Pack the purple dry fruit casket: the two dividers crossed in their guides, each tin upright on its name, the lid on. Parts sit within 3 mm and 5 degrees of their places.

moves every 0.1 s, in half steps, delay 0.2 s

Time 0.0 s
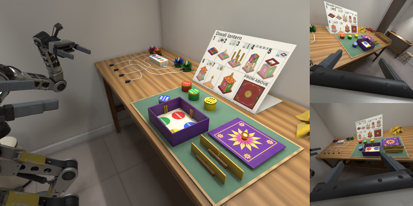C533 R436544335561533573575507434110e395593268 L412559454590530468470486405110e345609493

hold
B502500505
B507500516
B513500532
B519501547
R502500504 L499500502 B524501559
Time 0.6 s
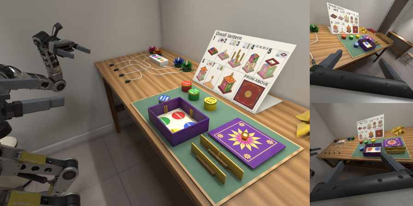C533 R439544339558533574577507437110e398593270 L411559457591530470473486405110e344609493

B527502566
B528502570
L499500502 B528502570
B526501565
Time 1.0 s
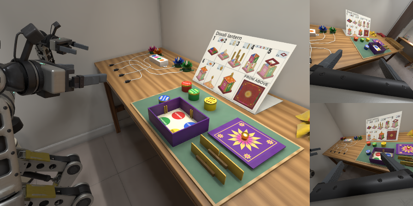C533 R454544364544533584587507451110e424592287 L405559475595530487491486401110e333609498

B523501556
B518501545
L501500498 B512501530
R500500497 L501500498 B505500514
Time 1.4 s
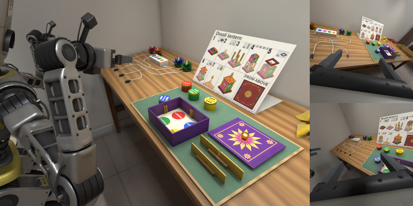C533 R464544393528533590595507468110e450592312 L395559493595530505509486401110e320609502

R499500494 L502500497
hold
hold
hold
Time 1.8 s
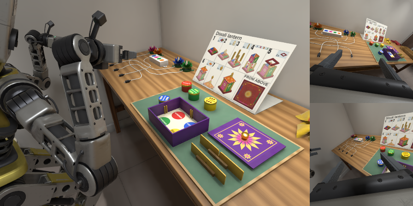C533 R465544398524533591596507472110e456593320 L393559495595530508513486402110e316609502

R511506495497508500500
R524514487496516502493
R539526479493528503500
R553536469490540503488
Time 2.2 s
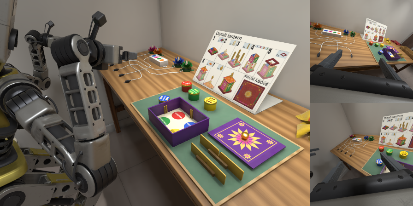C533 R467545397528534590594507468110e456593320 L393559495595530508513486402110e316609502

R563540463489548502500
R566542461489550505495
R566542461488550506500
R565544460490550508495
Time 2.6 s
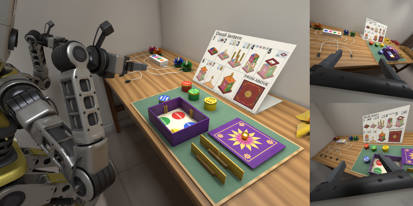C533 R479553390552540575581506441093e454596319 L393559495595530508513486402110e316609502

R563542459490552508500
R562542458491552509494
R559542458493550510500
R559542458492550511495
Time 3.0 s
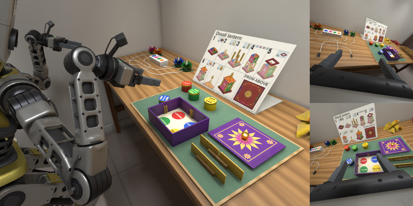C533 R493562382573549548553505415082e452597317 L393559495595530508513486402110e316609502

R560542457494550513500
R557542457495550511495
R557544457498550510500
R554542458498550510495
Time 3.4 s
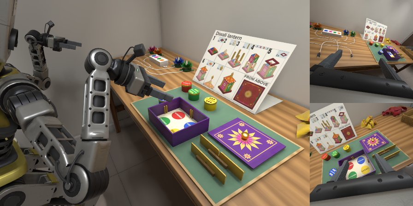C533 R506571373580557517518504402072e452593315 L393559495595530508513486402110e316609502

R553542459499550512500
R552542461501550513494
R552542461501550513500
R552542461502550511495
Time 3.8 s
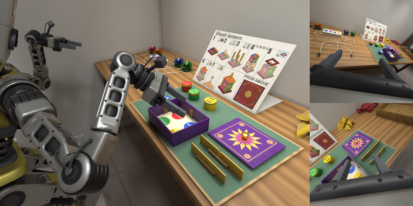C533 R518580364576564486480503402061e454585314 L393559495595530508513486402110e316609502

R552542461505550511500
R549542461506550512495e518400530
R549540461506550512500
R549540466508548510495
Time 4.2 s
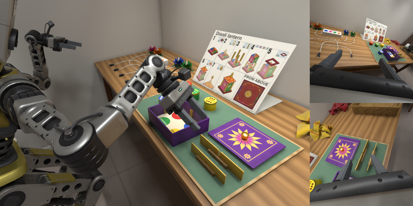C533 R529589355560570461445501417051e457567315 L393559495595530509513486402110e316609502

R546538466509546509500
R542538471510544507500
R532528479507534505500
R521518488505522503500
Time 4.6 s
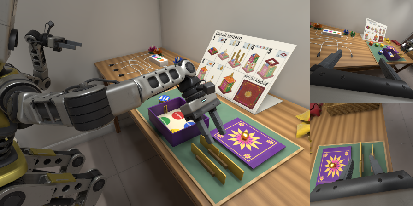C533 R539598347537577448419500442046e463550328 L393559495595530509513486402110e316609502

R512508494
R504502498501502498497
R500500500501500498497
R500500500500500500500
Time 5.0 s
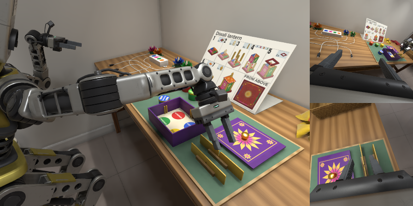C533 R543602345528579445411499454046e467549337 L393559495595530509513486402110e316609502

hold
hold
hold
R500510497500500500494
R500524493500498500479
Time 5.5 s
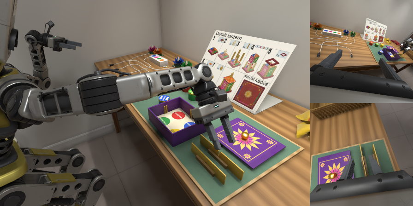C533 R543602345528579445411500454043e467549337 L393559495595530508513486402110e316609502

R504542488
R506552485500500500494
R506546487
R505532493
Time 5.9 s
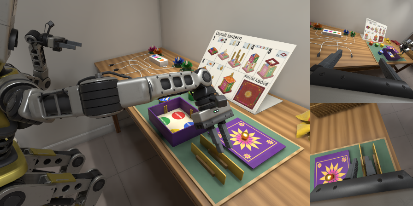C533 R544606343529579446412500453022e467550336 L393559495595530508513486402110e316609502

R501516498
hold
hold
R500498500500500500484
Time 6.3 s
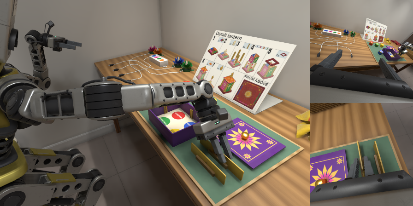C533 R545614342529579445412500453016e468553337 L393559495595530508513486402110e316609502

hold
hold
hold
hold
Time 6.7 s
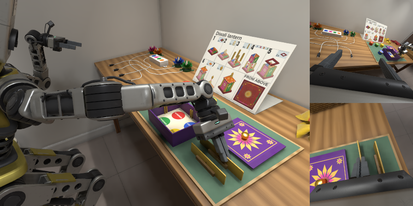C533 R544614341529579446412500453002e468553337 L393559495595530508513486402110e316609502

hold
R500484500
R500466500
R499440502e494490491
R497424505
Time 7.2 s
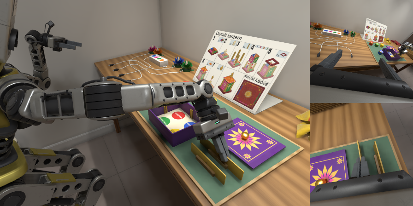C533 R545613341529579446412500453002e468552337 L393559495595530508513486402110e316609502

R488430521
R477448540
R463472562
R452492579
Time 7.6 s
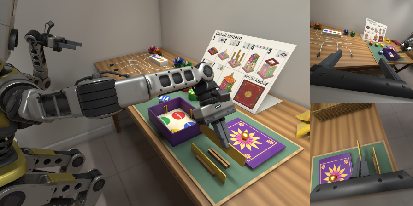C533 R543599343529579446412500453002e466549336 L393559495595530508513486402110e316609502

R446502587
R445504589
R447502590e507484539
R447502590
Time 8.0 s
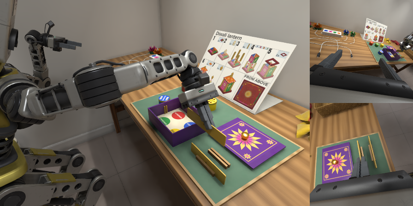C533 R534595359529579445412500453002e466544340 L393559495595530508513486402110e316609502

R446504587e501472554
R451504580e497470557
R463500560
R475502539502502501500
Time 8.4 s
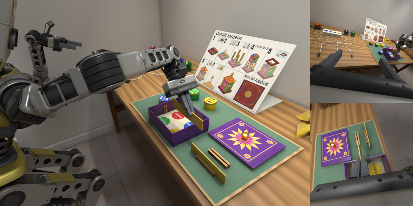C533 R522596378529579445412500453002e467539349 L393559495595530509513486402110e316609502

R489502519
hold
hold
hold
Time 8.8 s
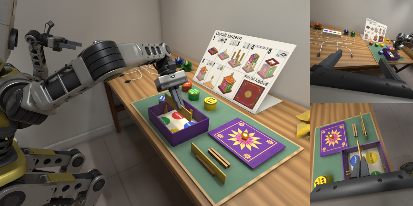C533 R516596388528579445411500454002e467536356 L393559495595530508513486402110e316609502

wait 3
R498508499500498500500
R498518496
R498528496
R500536500
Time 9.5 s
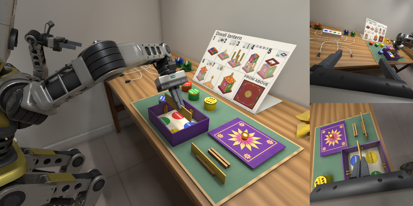C533 R516597388528579446411500454002e467537356 L393559495595530508513486402110e316609502

R500544500
R500548500
R500546500
R500538500
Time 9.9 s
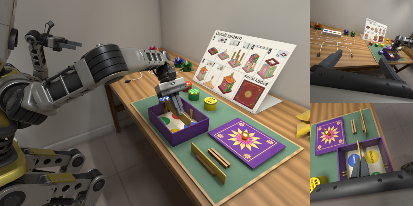C533 R516604387528579445412500453002e468539357 L393559495595530508513486402110e316609502

R500522500
hold
hold
hold
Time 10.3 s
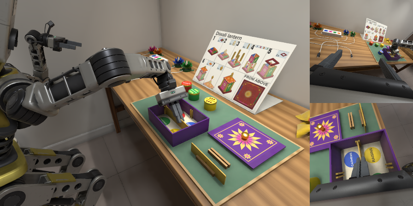C533 R516612387528579446412500453002e469542358 L393559495595530508513486402110e316609502

R500500500500500500512
hold
hold
hold
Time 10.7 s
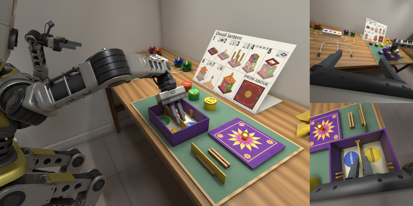C533 R516612387529579446412500453014e469542358 L393559495595530508513486402110e316609502

hold
hold
hold
R500482500
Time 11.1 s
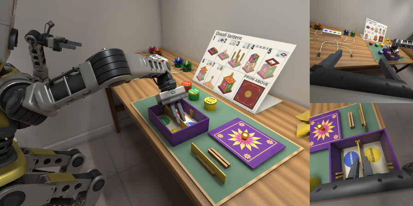C533 R516612387529579446412500453014e469542358 L393559495595530508513486402110e316609502

R501464498e495492489
R504448491e492488480
R507446476
R516460450
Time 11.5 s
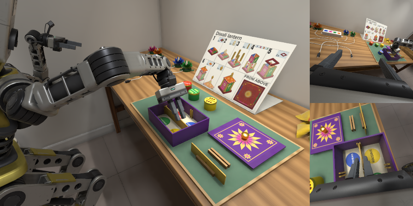C533 R516607387529579446412500453014e468541357 L393559495595530508513486402110e316609502

R524484424500500500508
R531500404
R533502398500500500510
R534504397500502500500e487536425
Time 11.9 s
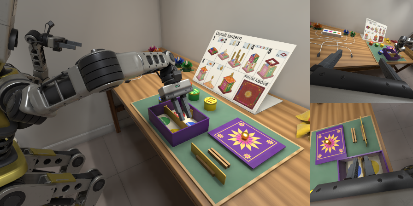C533 R520600374528579446412500453022e466539347 L393559495595530508513486402110e316609502

R534504397500502500508
R533504398
R530502406500500500507
R523502428
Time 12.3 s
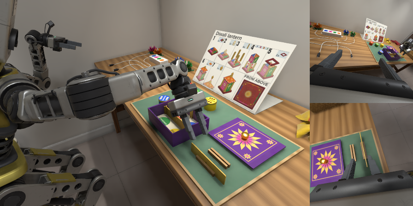C533 R528601352528580446411500454037e463546331 L393559495595530508513486402110e316609502

R516502453
R508500479
hold
R500500500
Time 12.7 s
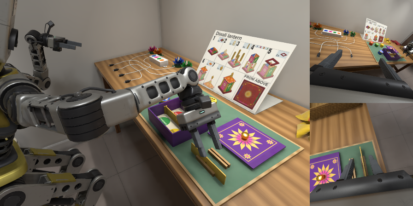C533 R532601338528580446411500454044e461553323 L393559495595530508513486402110e316609502

hold
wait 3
R501510498502500501493
R502524497502500501478
R503542492500500500500
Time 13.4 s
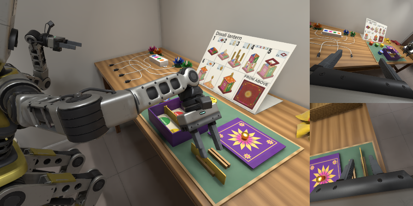C533 R532602338528580446411500454043e461553323 L393559495595530508513486402110e316609502

R507552490500498500494
R506546492
R503530492
R501514496
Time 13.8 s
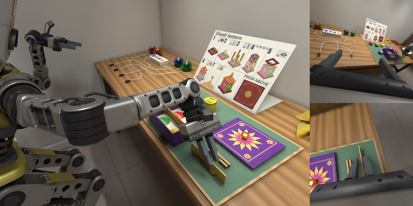C533 R533611336528580447412499453016e461555322 L393559495595530508513486402110e316609502

R501506498
hold
R500498500500500500484
R500498500
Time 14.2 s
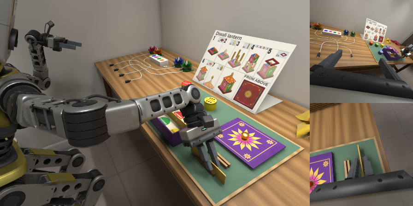C533 R533614336528580447412500453016e461556322 L393559495595530508513486402110e316609502

hold
hold
hold
hold
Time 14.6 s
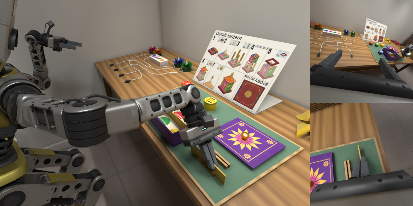C533 R533614336528580447412500453002e461556322 L393559495595530508513486402110e316609502

R500484500
R500464500
R500436503e495492497
R500420507498496499500
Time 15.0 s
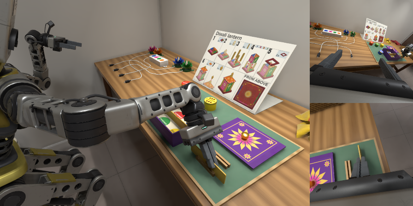C533 R533611336528580447412500453002e461556322 L393559495595530508513486402110e316609502

R497428518498486499500
R494450533500476500500
R492476550500462500500
R490494564500452500500
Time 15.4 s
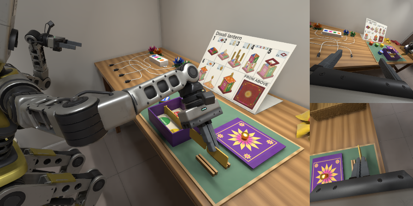C533 R533597338532580449415500447002e460554321 L393559495595530508513486402110e316609502

R487502571500448500500
R485502573500448500500
R485502573502446501500
R485502573502446501500
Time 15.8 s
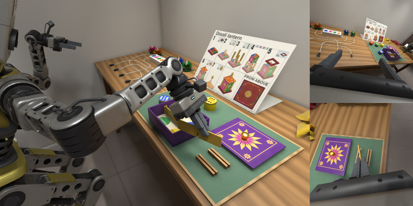C533 R530595352548580463439500421002e458557318 L393559495595530508513486402110e316609502

R485502573500446500500
R484502575500448500500
R483502573502448501500
R483502573502446501500
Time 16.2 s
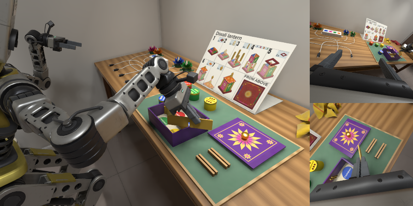C533 R527595368558580484475499403002e458562316 L393559495595530508513486402110e316609502

R483502573502446501500
R480502574501446498500
R479500571501448498500
R480502567502452501500
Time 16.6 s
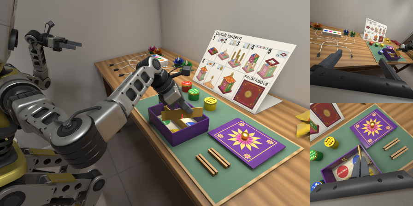C533 R523596384559580508514500401002e458563316 L393559495595530508513486402110e316609502

R486500551502464501500
R491500533500476500500e502490504
R494500515500488500500e504500505
hold
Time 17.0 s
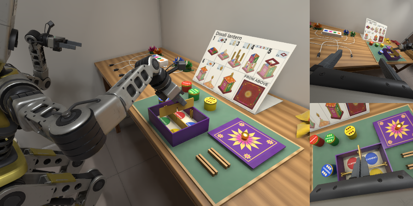C533 R520596396554580526544500410002e458559317 L393559496595530508513486402110e316609502

hold
hold
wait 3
R501512498
R501524498
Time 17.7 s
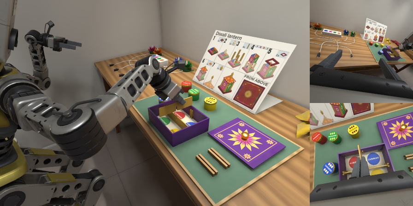C533 R519596397553580528547500412002e458559317 L393559495595530508513486402110e316609502

R500532500
R500536500
R500542500
R500548500
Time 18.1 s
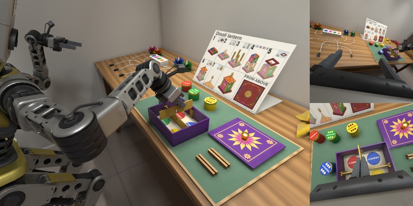C533 R519600397553580528547500411002e458560317 L393559495595530508513486402110e316609502

R500544500
R500536500
R500522500
hold
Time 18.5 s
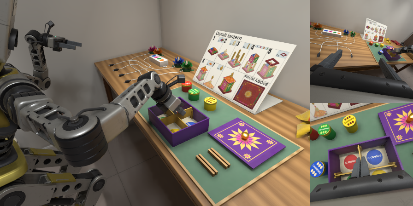C533 R519609397553580528547500412002e458563317 L393559495595530508513486402110e316609502

hold
R500500500500500500512
hold
hold
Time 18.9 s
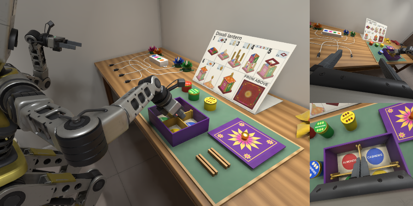C533 R519612397553580528547500412002e459563317 L393559495595530508513486402110e316609502

hold
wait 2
R500482500
R502464501
R508450506
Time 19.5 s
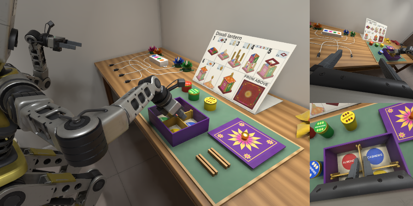C533 R519612397553580528547500412014e459563317 L393559495595530508513486402110e316609502

R518446513500502500500
R542460527501504498500
R565482543502506497516
R581498555501508496500
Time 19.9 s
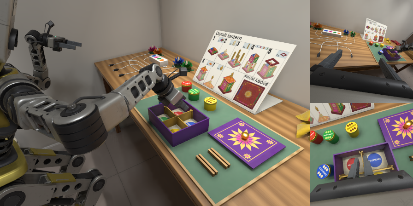C533 R522601399554580528546500411014e459557319 L393559495595530508513486402110e316609502

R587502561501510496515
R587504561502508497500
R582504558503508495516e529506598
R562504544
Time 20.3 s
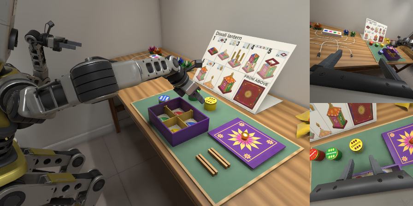C533 R539601411557578525540499408045e465541339 L393559495595530509513486402110e316609502

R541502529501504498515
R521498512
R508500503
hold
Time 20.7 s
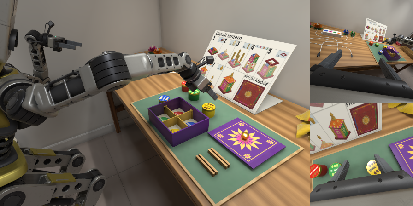C533 R551601420559577524537500407076e469543355 L393559495595530509513486402110e316609502

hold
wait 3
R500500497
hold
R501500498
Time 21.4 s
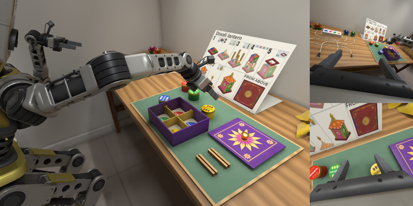C533 R551601420559577524537500407076e469543356 L393559495595530508513486402110e316609502

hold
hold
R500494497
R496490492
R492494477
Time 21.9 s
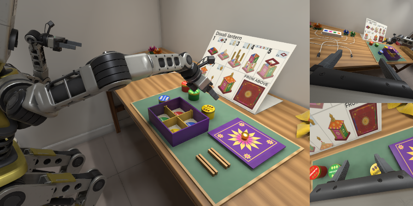C533 R552601419559577524537500407076e469543356 L393559495595530508513486402110e316609502

R485502462
R480506449499500502500
R476506444
R482506453
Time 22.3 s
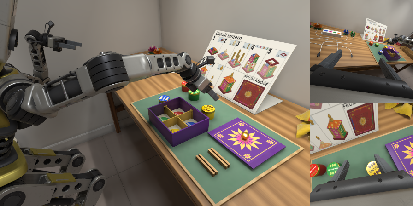C533 R550600415559577524537500407076e468542351 L393559495595530508513486402110e316609502

R487504469499500502500
R493502485
hold
hold
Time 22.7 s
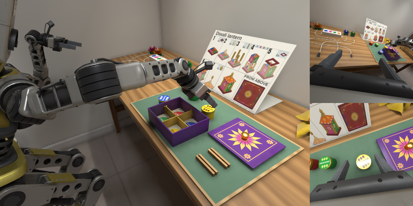C533 R546601405559577523537500407076e466543340 L393559495595530508513486402110e316609502

hold
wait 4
R499500502
hold
hold
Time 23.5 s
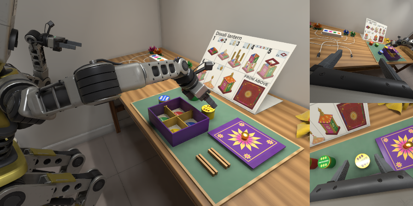C533 R545601405559578523537500407076e466543340 L393559495595530508513486402110e316609502

hold
R503510502
R507522505500500500496
R509538504
R512546504500500500496
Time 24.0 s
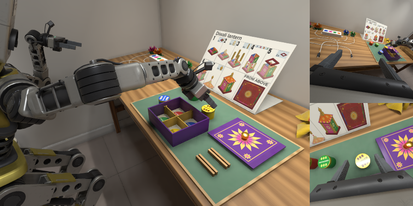C533 R546602405559578523537500407076e466543340 L393559495595530508513486402110e316609502

R510540502
R507528505
R503514502
hold
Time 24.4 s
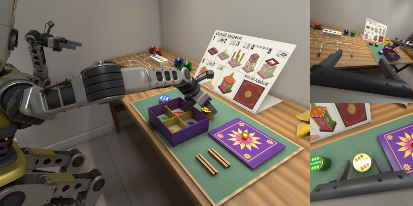C533 R548611406558578523537500407068e468546344 L393559495595530508513486402110e316609502

hold
hold
R500500500500500500482
hold
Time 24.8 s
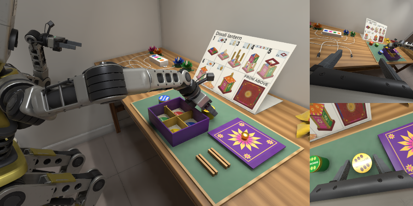C533 R548612406559578523537500407068e468546345 L393559495595530508513486402110e316609502

hold
hold
R500500500500500500496
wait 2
R500482500
R500462500e497496490
R498436499
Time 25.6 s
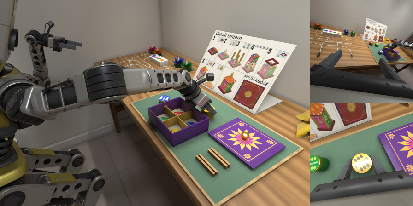C533 R548612406559578523537500407054e468546345 L393559495595530508513486402110e316609502

R493422495
R479430485500502500500
R459452471
R437476453
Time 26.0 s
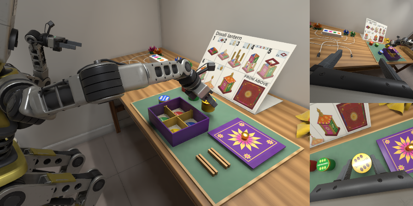C533 R548600406559578523537500407054e467544342 L393559495595530508513486402110e316609502

R423494443500502500500e469550402
R423504443
R431506449
R432504457
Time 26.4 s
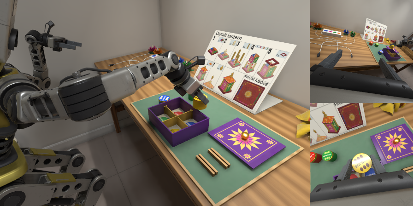C533 R535593397559577522536500407054e461547326 L393559495595530508513486402110e316609502

R433504460499502502500e485666480
R435506457e477638494
R448506456
R463504466499502502500
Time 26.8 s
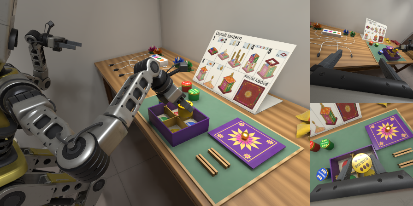C533 R520594387559577523535500406054e457577315 L393559495595530508513486402110e316609502

R481502482
hold
hold
R500500500
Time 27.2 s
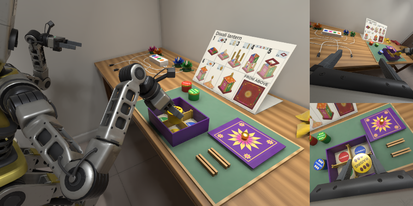C533 R512595380559578522534500406054e452592314 L393559495595530508513486402110e316609502

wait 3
R499516502
R497536500
R497556500
R498564499
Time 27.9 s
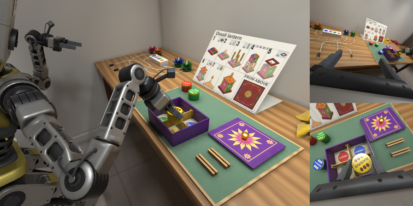C533 R512596380559578521534500406054e452592314 L393559495595530508513486402110e316609502

R500558500
R500542500
R500522500
hold
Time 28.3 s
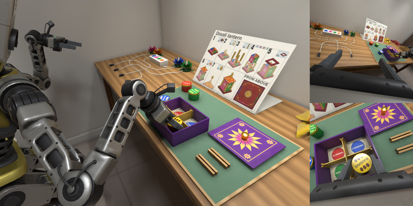C533 R512608380559578521534500406054e447600314 L393559495595530508513486402110e316609502

hold
R500500500500500500510
R500500500500500500506
hold
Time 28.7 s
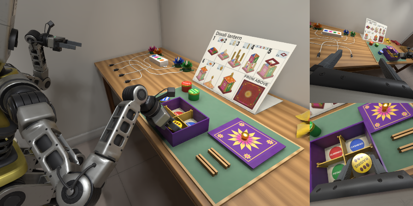C533 R512611380559578521534500406054e446602314 L393559495595530508513486402110e316609502

hold
hold
R500500500
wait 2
R500496500 L500496500
R500484500e498482499 L500482500e500482500
R500466500e498464499 L500466500e498466499
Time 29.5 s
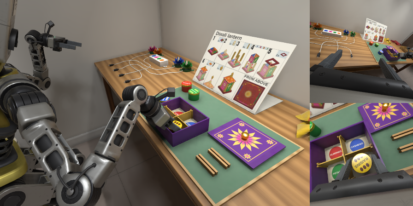C533 R512611380559578521534500406060e446602314 L393559495595530508513486402110e316609502

R500452500e500454500 L500454500e500454500
R500450500e503454500 L500450500e502450504
R500450500e503454500 L500450500e504450505
R500458500e500460500 L500460500e500460500
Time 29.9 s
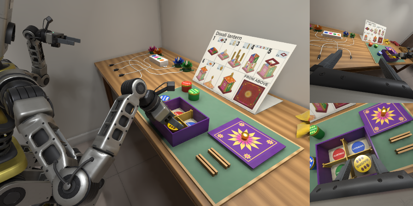C533 R512604380559578521534500406060e446595314 L393552495595530508513486402110e316603503

R500474500e496468499 L500474500e496474492
hold
hold
hold
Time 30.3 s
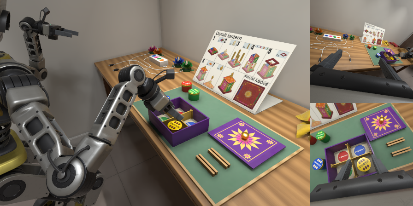C533 R512595380559578521534500406060e446587314 L393544496595530508513486402110e316594503

hold
hold
R504500515 L500500500
R507502535500496500503
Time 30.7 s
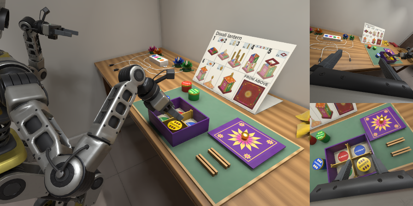C533 R512596380559578521534500406060e446586314 L393544495595530508513486402110e316594502

R513502558500492500500
R517504573501490498500
R519504574501492498500
R516504568502494501500e541480543
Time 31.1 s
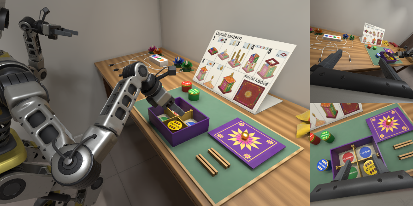C533 R514596389558578523538500407063e451581315 L393544495595530509513486402110e316594502

R516502565503492500500e530528558
R518506576501490498504
R520506590500488500500
R523504602501488498503
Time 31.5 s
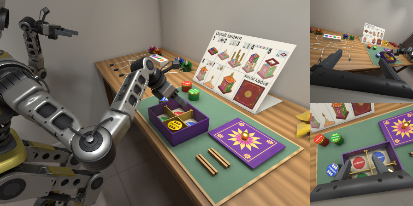C533 R518597404557577527543500410063e459576324 L393544495595530509513486402110e316594502

R524506605501488498500
R524506605501488498500
R524506605501488498500
R524506605501488498504
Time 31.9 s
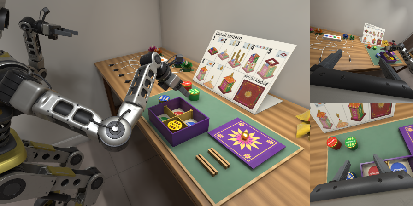C533 R523599425555577532550500414069e465585345 L393544495595530509513486402110e316594502

R525506603501488498500
R525506601501488498500
R523506597501488498500
R520506583501490498503
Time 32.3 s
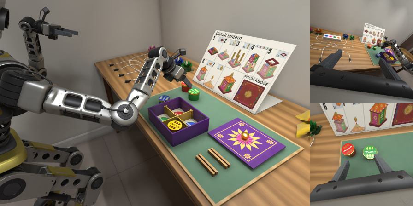C533 R528600448552577537558500418073e468585366 L393544495595530509513486402110e316594502

R515506559503494500500
R510504534503496500500
R505502513
hold
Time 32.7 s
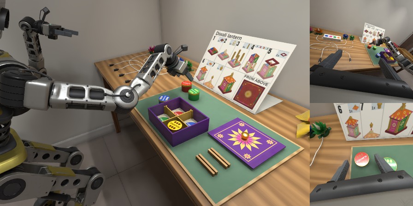C533 R532601464550577540563500422076e467580383 L393544495595530509513486402110e316594502

hold
hold
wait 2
R503512502
R508524503500500500495
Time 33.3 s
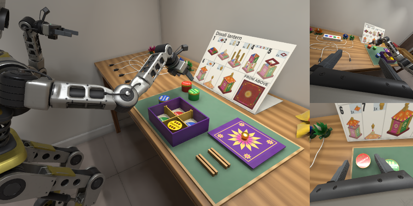C533 R532601465550576541564500423076e466580384 L393544495595530508513486402110e316594502

R510538507
R511544508500500500494
R510542507
R507530505
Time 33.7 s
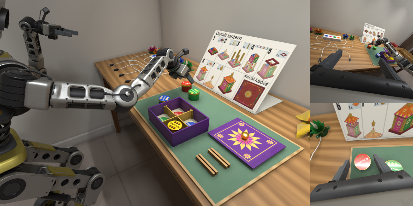C533 R534607466550576541564500423068e466581385 L393544495595530508513486402110e316594502

R503514502500500500500
hold
hold
hold
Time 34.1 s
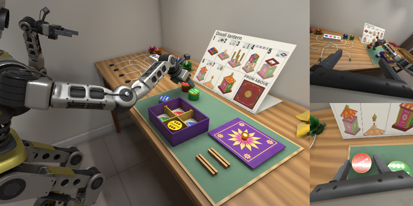C533 R535612466550576541563500423068e465582387 L393544495595530508513486402110e316594502

hold
R500500500500500500481
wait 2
R500500500
hold
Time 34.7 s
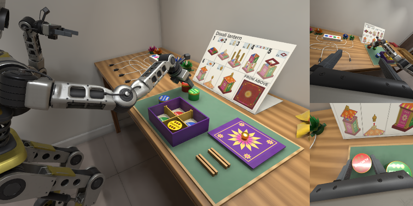C533 R535612466550576541563500423054e465582387 L393544495595530508513486402110e316594502

hold
R500482500
R500460500
R500432497
R497418490
R491428471e512488479
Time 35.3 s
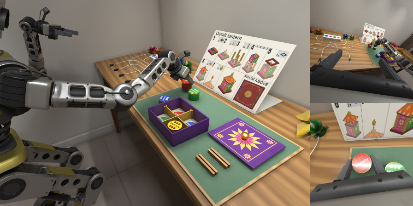C533 R535607466550576541563500423054e465580387 L393544495595530508513486402110e316594502

R485452445500502500500e512510452
R479480419500504500500e510528424
R471496402
R467504394499502502500
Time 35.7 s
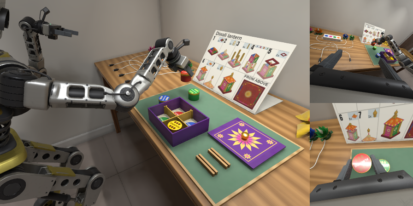C533 R532593458551576541563500422054e468578382 L393544495595530508513486402110e316594502

R468504392499504502500
R468504392
R468506392500504500500
R469506395
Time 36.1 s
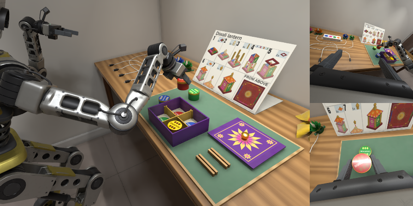C533 R526593436552576539561500421054e468584360 L393544495595530508513486402110e316594502

R471504402500504503500
R477502425
R483502451
R490502476
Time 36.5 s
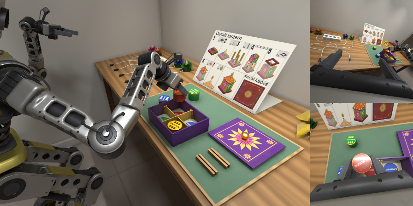C533 R519594414552576538559500419054e464581335 L393543495595530508513486402110e316594502

hold
R501502498
hold
hold
hold
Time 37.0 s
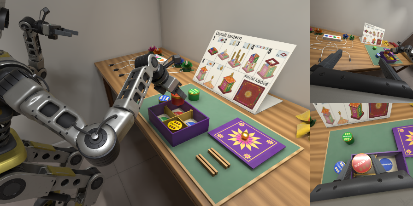C533 R518594410552577538559501419054e461577327 L393544495595530508513486402110e316594502

hold
R501510498
R501522498
R501536498
R501546498e489518495
R500552500
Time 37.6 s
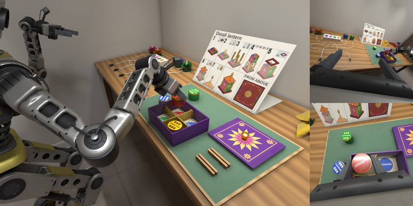C533 R518596410552577538559500419054e461577326 L393544495595530508513486402110e316594502

R500550500
R500540500
R500526500
R500512500
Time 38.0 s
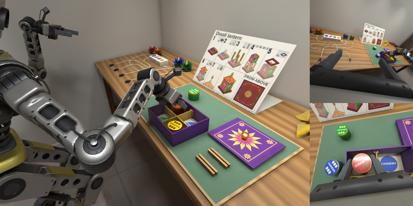C533 R518607409552576538559500419054e458581325 L393544495595530508513486402110e316594502

R498504499
hold
hold
R500500500500500500510
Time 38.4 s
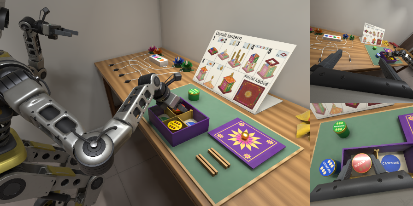C533 R518611409552576538559500419054e458582325 L393544495595530508513486402110e316594502

R500500500500500500505
hold
hold
hold
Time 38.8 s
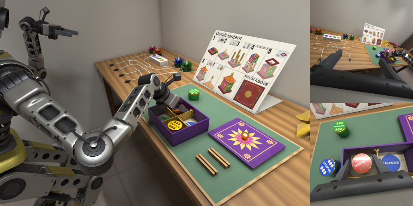C533 R518611409552576538559500419059e458582325 L393544495595530508513486402110e316594502

hold
R500484500
R500466503
R506452509
R512450521
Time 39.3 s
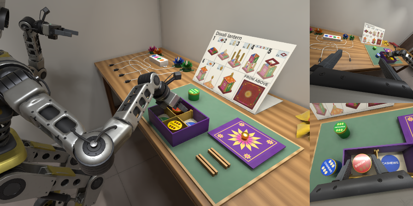C533 R518608409552576538559501419059e458582325 L393544495595530508513486402110e316594502

R528468544500498500500
R540488568500496500505
R549500583500496500500
R550502589498496499507
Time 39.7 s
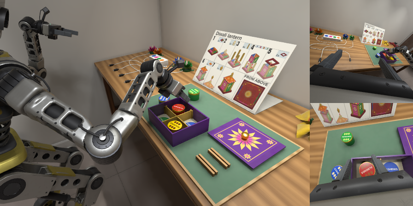C533 R522600416551577539559501420059e462582332 L393543495595530509513486402110e316594502

R550504589498494499500
R547504582501494498504
R537504563
R524502542501498498504
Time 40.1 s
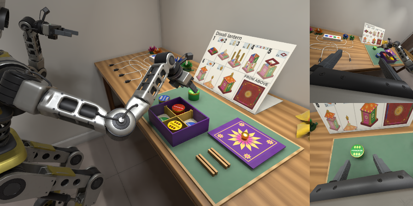C533 R533601435550577540563500422072e467585355 L393544495595530509513486402110e316594502

R513502519
hold
hold
R500500500
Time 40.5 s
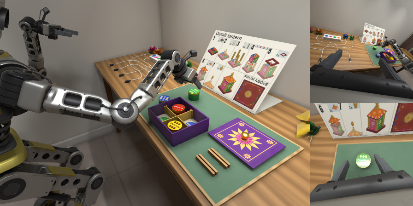C533 R537601442550577541564500423076e468583366 L393544495595530509513486402110e316594502

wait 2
R504510501
R508522503500500500496
R511538505
R511546508500500500497
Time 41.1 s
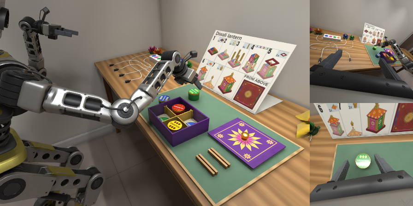C533 R538602443550576541564500423076e468583366 L393544495595530508513486402110e316594502

R510542507
R507528505
R503514502
hold
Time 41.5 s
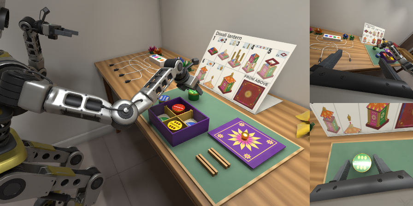C533 R540611444550576541564500423069e467585368 L393544495595530508513486402110e316594502

hold
hold
R500498500500500500481
hold
hold
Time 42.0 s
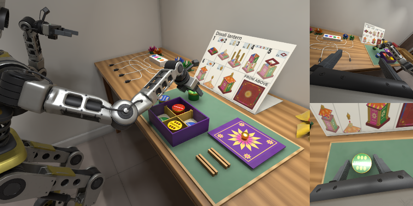C533 R540612444550576541564500423069e467586368 L393544495595530508513486402110e316594502

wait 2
R501500498500500500495
hold
R500500500
hold
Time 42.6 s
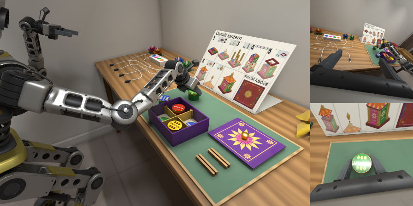C533 R541612444550576541564500423054e467586368 L393544495595530508513486402110e316594502

R500490500
R500474500
R498448499
R497424498
R488420486500502500500
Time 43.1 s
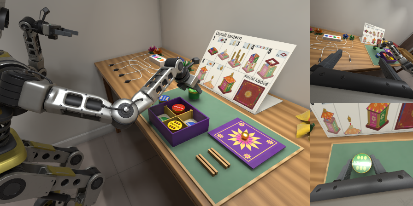C533 R541608444550576541564500423054e467585368 L393544495595530508513486402110e316594502

R472438470e505494472
R454466448500502500500e497512442
R439488430e489518414
R430500419499504502500
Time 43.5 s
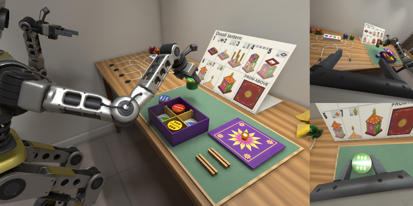C533 R536594440550576541563500422054e469581366 L393544495595530508513486402110e316594502

R427504417499504502500
R427506417
R427506417502504501500
R433504426
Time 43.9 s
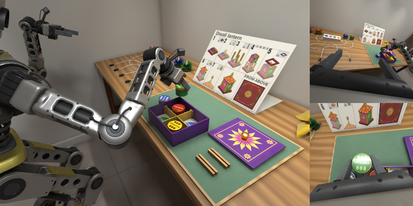C533 R521593423552576539561500421054e466583345 L393544495595530508513486402110e316594502

R445502442499502502500
R455502453
R460502460e470488452
R465502463
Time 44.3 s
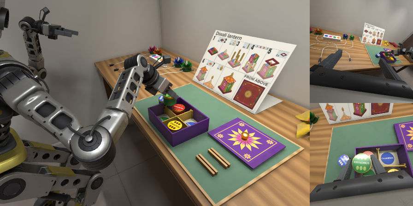C533 R508594408552576538559500420054e459575323 L393544495595530508513486402110e316594502

R474504467500502500500
R485502480
hold
hold
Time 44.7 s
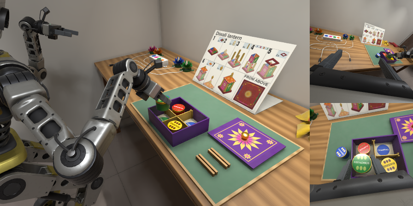C533 R501594401552576538559500419054e453577316 L393544495595530508513486402110e316594502

hold
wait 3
R500510500
R498522499
R498536499
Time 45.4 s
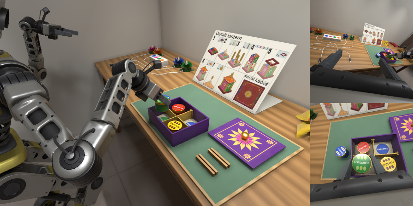C533 R501594401552576538559500419054e452578315 L393544495595530508513486402110e316594502

R500546500
R500552500
R500550500
R500538500
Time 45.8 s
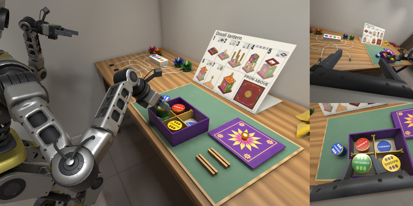C533 R501603401552576538559500419054e450582315 L393544495595530508513486402110e316594502

R498528499
hold
R500504500
hold
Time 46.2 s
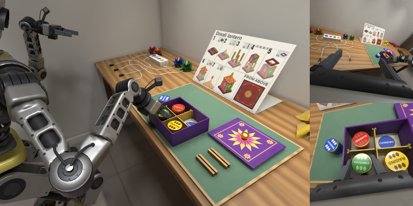C533 R501610401552576538559500419054e447587315 L393544495595530508513486402110e316594502

hold
R500498500500500500510
R500498500500500500505
hold
hold
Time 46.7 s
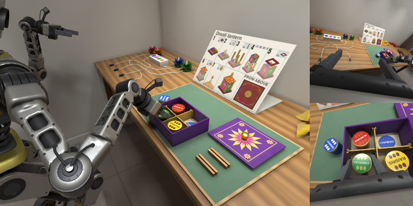C533 R501610401552576538559500419064e446587315 L393544495595530508513486402110e316594502

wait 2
R500488500
R499472502
R500456507500504500500
R501452516499506502500
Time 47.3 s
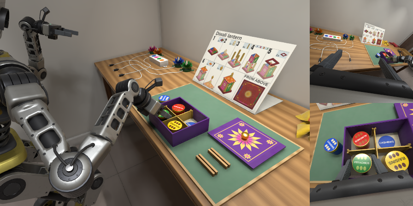C533 R501610401552576538559500419059e447586315 L393544495595530508513486402110e316594502

R500466527499508502500
R501484537498512503500
R502494546498516503505e540516565
R502498560498522503500e535558600
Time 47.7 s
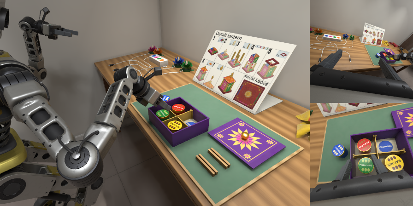C533 R501601404553577536556500417059e453580318 L393544495595530508513486402110e316594502

R499504578499524504505
R499502585499526504500e532534625
R498502582498526503504e529504611
R498500565499520502500e523488582
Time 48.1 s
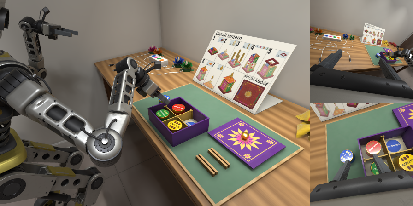C533 R501601416555579526542500409068e461588337 L393543495595530509513486402110e316594502

R499500543499514502504e516484550
R499500522e510488524
R500500507502502501500
hold
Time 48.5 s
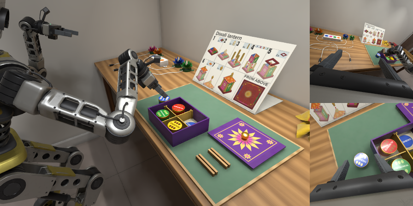C533 R501601430557581516527499404076e466587356 L393544495595530509513486402110e316594502

hold
hold
R504510501
R507522500500500500496e501494491
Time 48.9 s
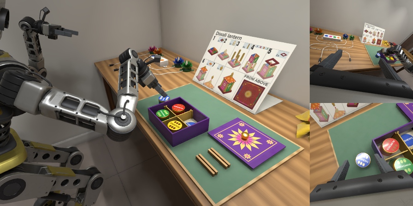C533 R501601431557581516526500404076e467586357 L393544495595530508513486402110e316594502

R512538501e503490482
R514544500500500500496e502490484
R512540501e500498490
R507528500
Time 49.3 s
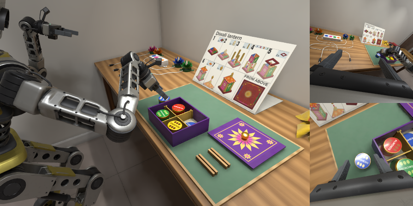C533 R503606431557581516526500404072e467585355 L393544495595530508513486402110e316594502

R503516502
hold
hold
R498500499
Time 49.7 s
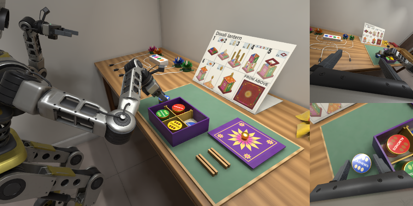C533 R504612432557581516526500404068e467586353 L393544495595530508513486402110e316594502

R498500499500500500482
hold
hold
hold
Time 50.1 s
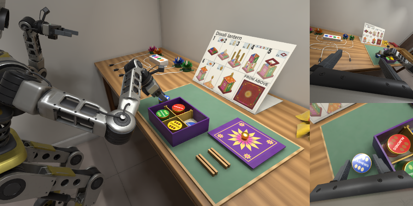C533 R504612432557581516526500404054e467586353 L393544495595530508513486402110e316594502

hold
R500500500500500500495
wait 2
R500486500
R500468500
R502442501
R502424497
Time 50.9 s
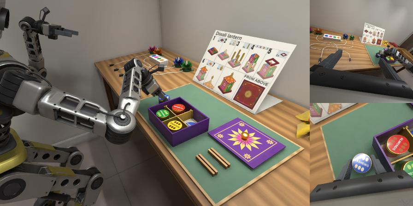C533 R504610431557581516526500404054e467585354 L393544495595530508513486402110e316594502

R509428484
R519444469500498500500
R532468447500496500500
R541488428500496500500
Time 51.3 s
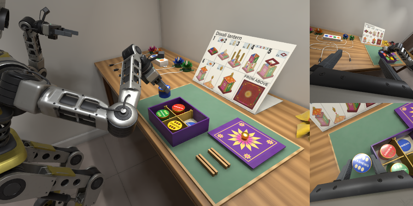C533 R506596429557581516527500404054e469581355 L393544495595530508513486402110e316594502

R546500417500496500500
R548502414500496500500
R551502414500496500500
R550502415500496500500
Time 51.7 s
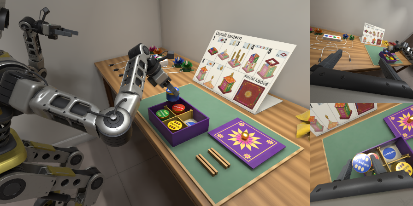C533 R514594414556581518530500405054e468575341 L393544495595530508513486402110e316594502

R546502417500496500500
R541502424498496499500
R532500444
R521500463500498500500
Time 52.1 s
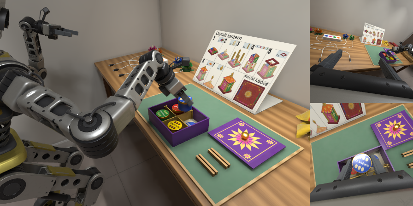C533 R525594396556581519533500406054e463565324 L393544495595530508513486402110e316594502

R510500482
hold
R500500500
R500500500
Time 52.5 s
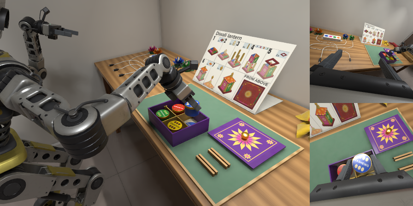C533 R529594389555581520534500406054e459558318 L393544495595530508513486402110e316594502

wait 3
R500510500
R500522497
R500538497
R500548500
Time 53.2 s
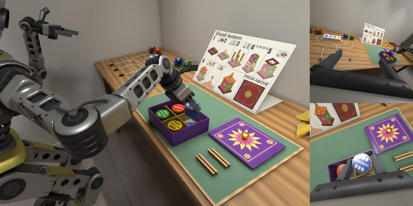C533 R529596389555581520534500406054e459558318 L393544495595530508513486402110e316594502

R500554500
R500550500
R500538500
R500526500
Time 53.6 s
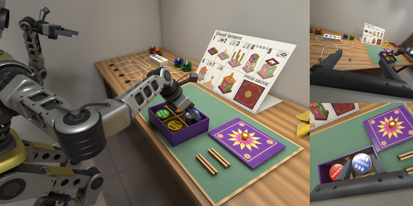C533 R529606389555581520534500406054e459559317 L393544495595530508513486402110e316594502

R500512500
R500504500
hold
hold
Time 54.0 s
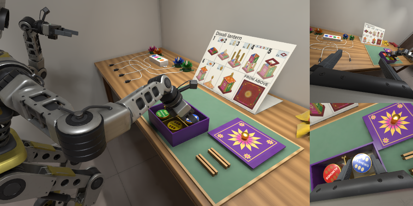C533 R529611389556581520534500406054e459560318 L393543495595530508513486402110e316594502

R500502500500500500510
R500502500500500500505
R500500500
hold
hold
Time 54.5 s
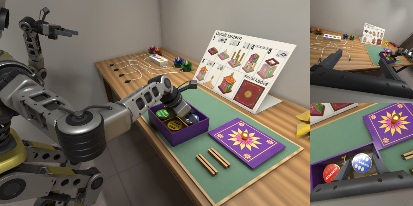C533 R529611389556581520534500406059e459560318 L393544495595530508513486402110e316594502

hold
R500486500
R501470498
R507454497
R516450492
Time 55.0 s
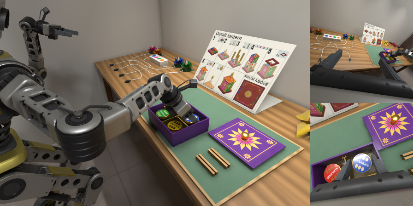C533 R529609389555581520534500406059e459560318 L393544495595530508513486402110e316594502

R535462478501502498500
R556480466502504497497
R573492456501504496500
R581498452501504496497
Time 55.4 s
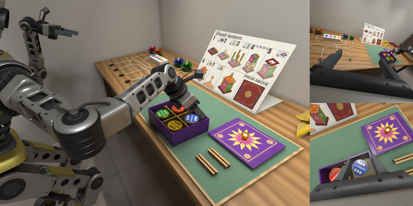C533 R534600385556580520533500406059e459558317 L393544495595530508513486402110e316594502

R585500449502504494500
R585502449502504494497
R581508452501504496500
R573516456501504496496
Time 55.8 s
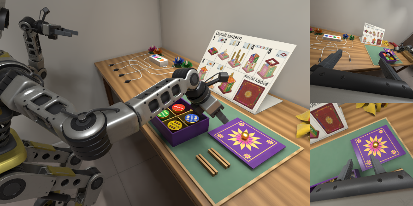C533 R551600375559578519530500405050e461563321 L393544495595530508513486402110e316594502

R555518468
R535514478500502497500
R517508490
hold
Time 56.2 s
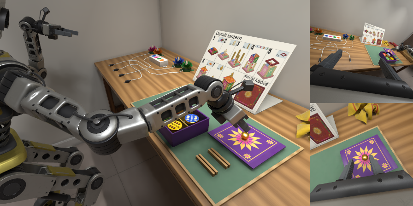C533 R565603367561577519529501404046e465569329 L393544495595530508513486402110e316594502

hold
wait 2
R506508502
R512520501500500500496
R517538504
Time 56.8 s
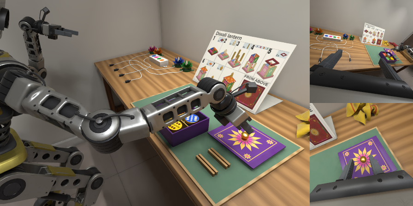C533 R566603366562577518528500404046e465570330 L393544495595530508513486402110e316594502

R518548503500500500496
R515542503
R509530501
R503516502
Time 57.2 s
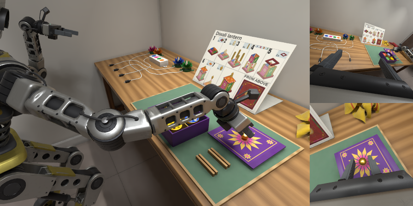C533 R569610366562577518528500404038e467573335 L393544495595530508513486402110e316594502

R500506500
hold
hold
R500500500500500500474
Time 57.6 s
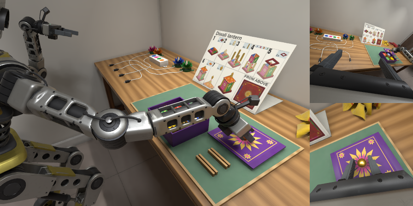C533 R571614367562577518528500404038e467574337 L393544495595530508513486402110e316594502

hold
hold
hold
hold
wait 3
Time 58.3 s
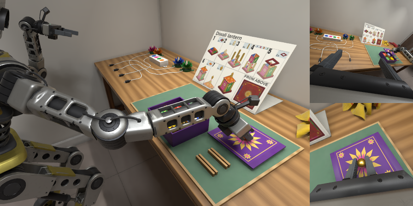C533 R571614366562576518528500404023e467574337 L393544495595530508513486402110e316594502

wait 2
R500486500
R500468500
R500438500
R496420502
R483424507
R467442516
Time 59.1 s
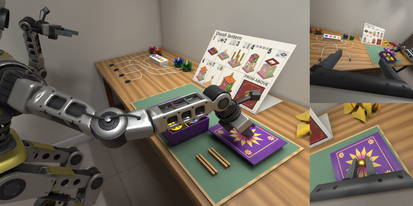C533 R571608367562577518528500404023e468572337 L393544495595530508513486402110e316594502

R444464527500502500500
R425482537
R414492542
R411496543
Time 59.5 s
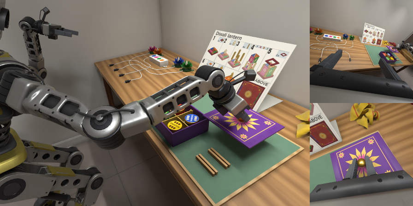C533 R564595370562576518527500404023e466567330 L393544495595530508513486402110e316594502

R413498544502502501500
R420500541
R439500531
R461498517500500500500
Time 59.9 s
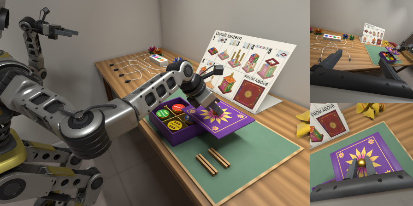C533 R545594379562576517526500404023e460560319 L393544495595530508513486402110e316594502

R483498507
hold
hold
hold
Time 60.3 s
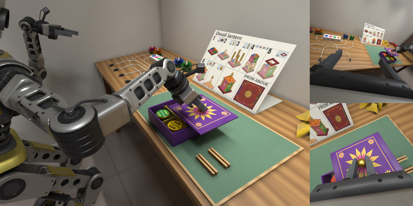C533 R536594384562576517526500403023e458557317 L393544495595530508513486402110e316594502

hold
R499498502
hold
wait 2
R489500505
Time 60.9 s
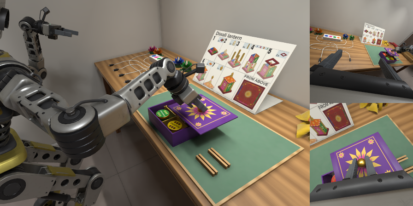C533 R535594384562576517526500403023e459557317 L393544495595530508513486402110e316594502

R475500512
R456502521
R443504529
R437506531
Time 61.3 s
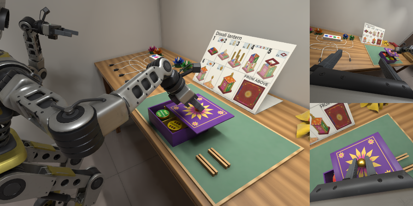C533 R532594386562576517526500403023e458556316 L393544495595530508513486402110e316594502

R438506529
R448508525
R462512520
R478518511
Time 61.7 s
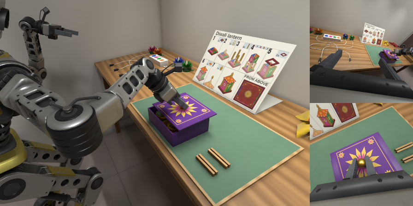C533 R519596392562576517526500403023e458555316 L393544495595530508513486402110e316594502

R492520504
R499516502
R500512500
R501506498
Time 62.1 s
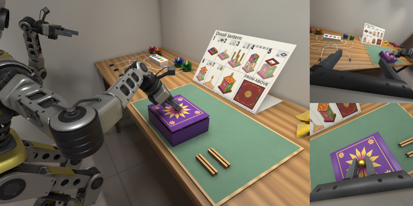C533 R515599394562577517526500403023e458557316 L393544495595530508513486402110e316594502

hold
hold
R500500500500500500517
hold
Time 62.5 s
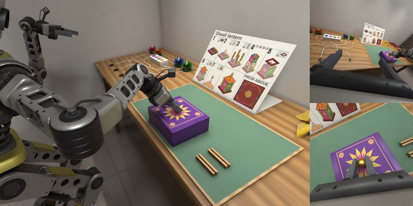C533 R515601394562576517526500403023e458557316 L393544495595530508513486402110e316594502

hold
hold
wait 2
R496488499
R492472497500500500503
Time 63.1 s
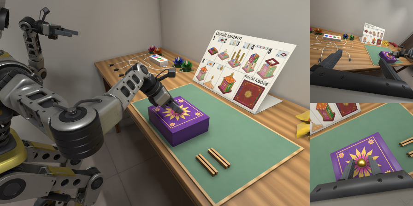C533 R515601394562576517526500403040e458557316 L393544495595530508513486402110e316594502

R492452490
R498442479500498500507
R512446459501494498500
R529458442501492496509e452418461
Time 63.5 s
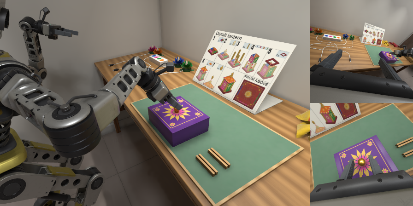C533 R514593392562576517526500403050e457554315 L393544495595530508513486402110e316594502

R539466427501490496500
R544470423502488497508
R544470423502488497500
R540474430501490496503
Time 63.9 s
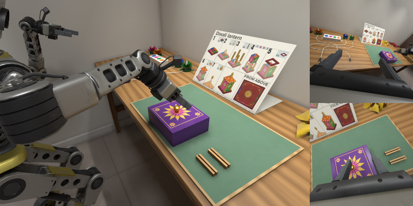C533 R520585379563575521532500405067e448538308 L393544495595530508513486402110e316594502

R530480447500494497500
R519488467500496500500
R509496484500498500500
R503500495
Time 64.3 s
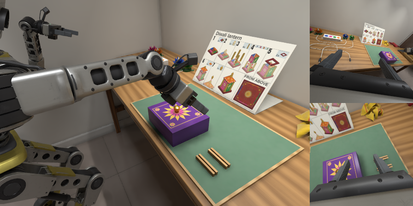C533 R527579366563573526538500408070e440531304 L393544495595530508513486402110e316594502

hold
hold
R500500500
hold
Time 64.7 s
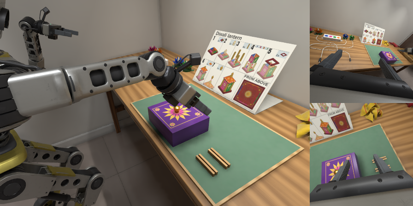C533 R528579365563573527539500408070e439530304 L393544495595530508513486402110e316594502

hold
hold
hold
hold
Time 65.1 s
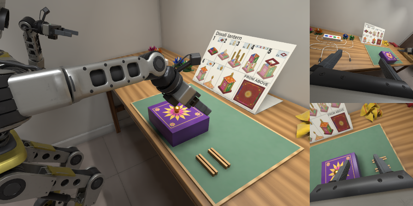C533 R528579365563573527539500408070e439530304 L393544495595530508513486402110e316594502

done
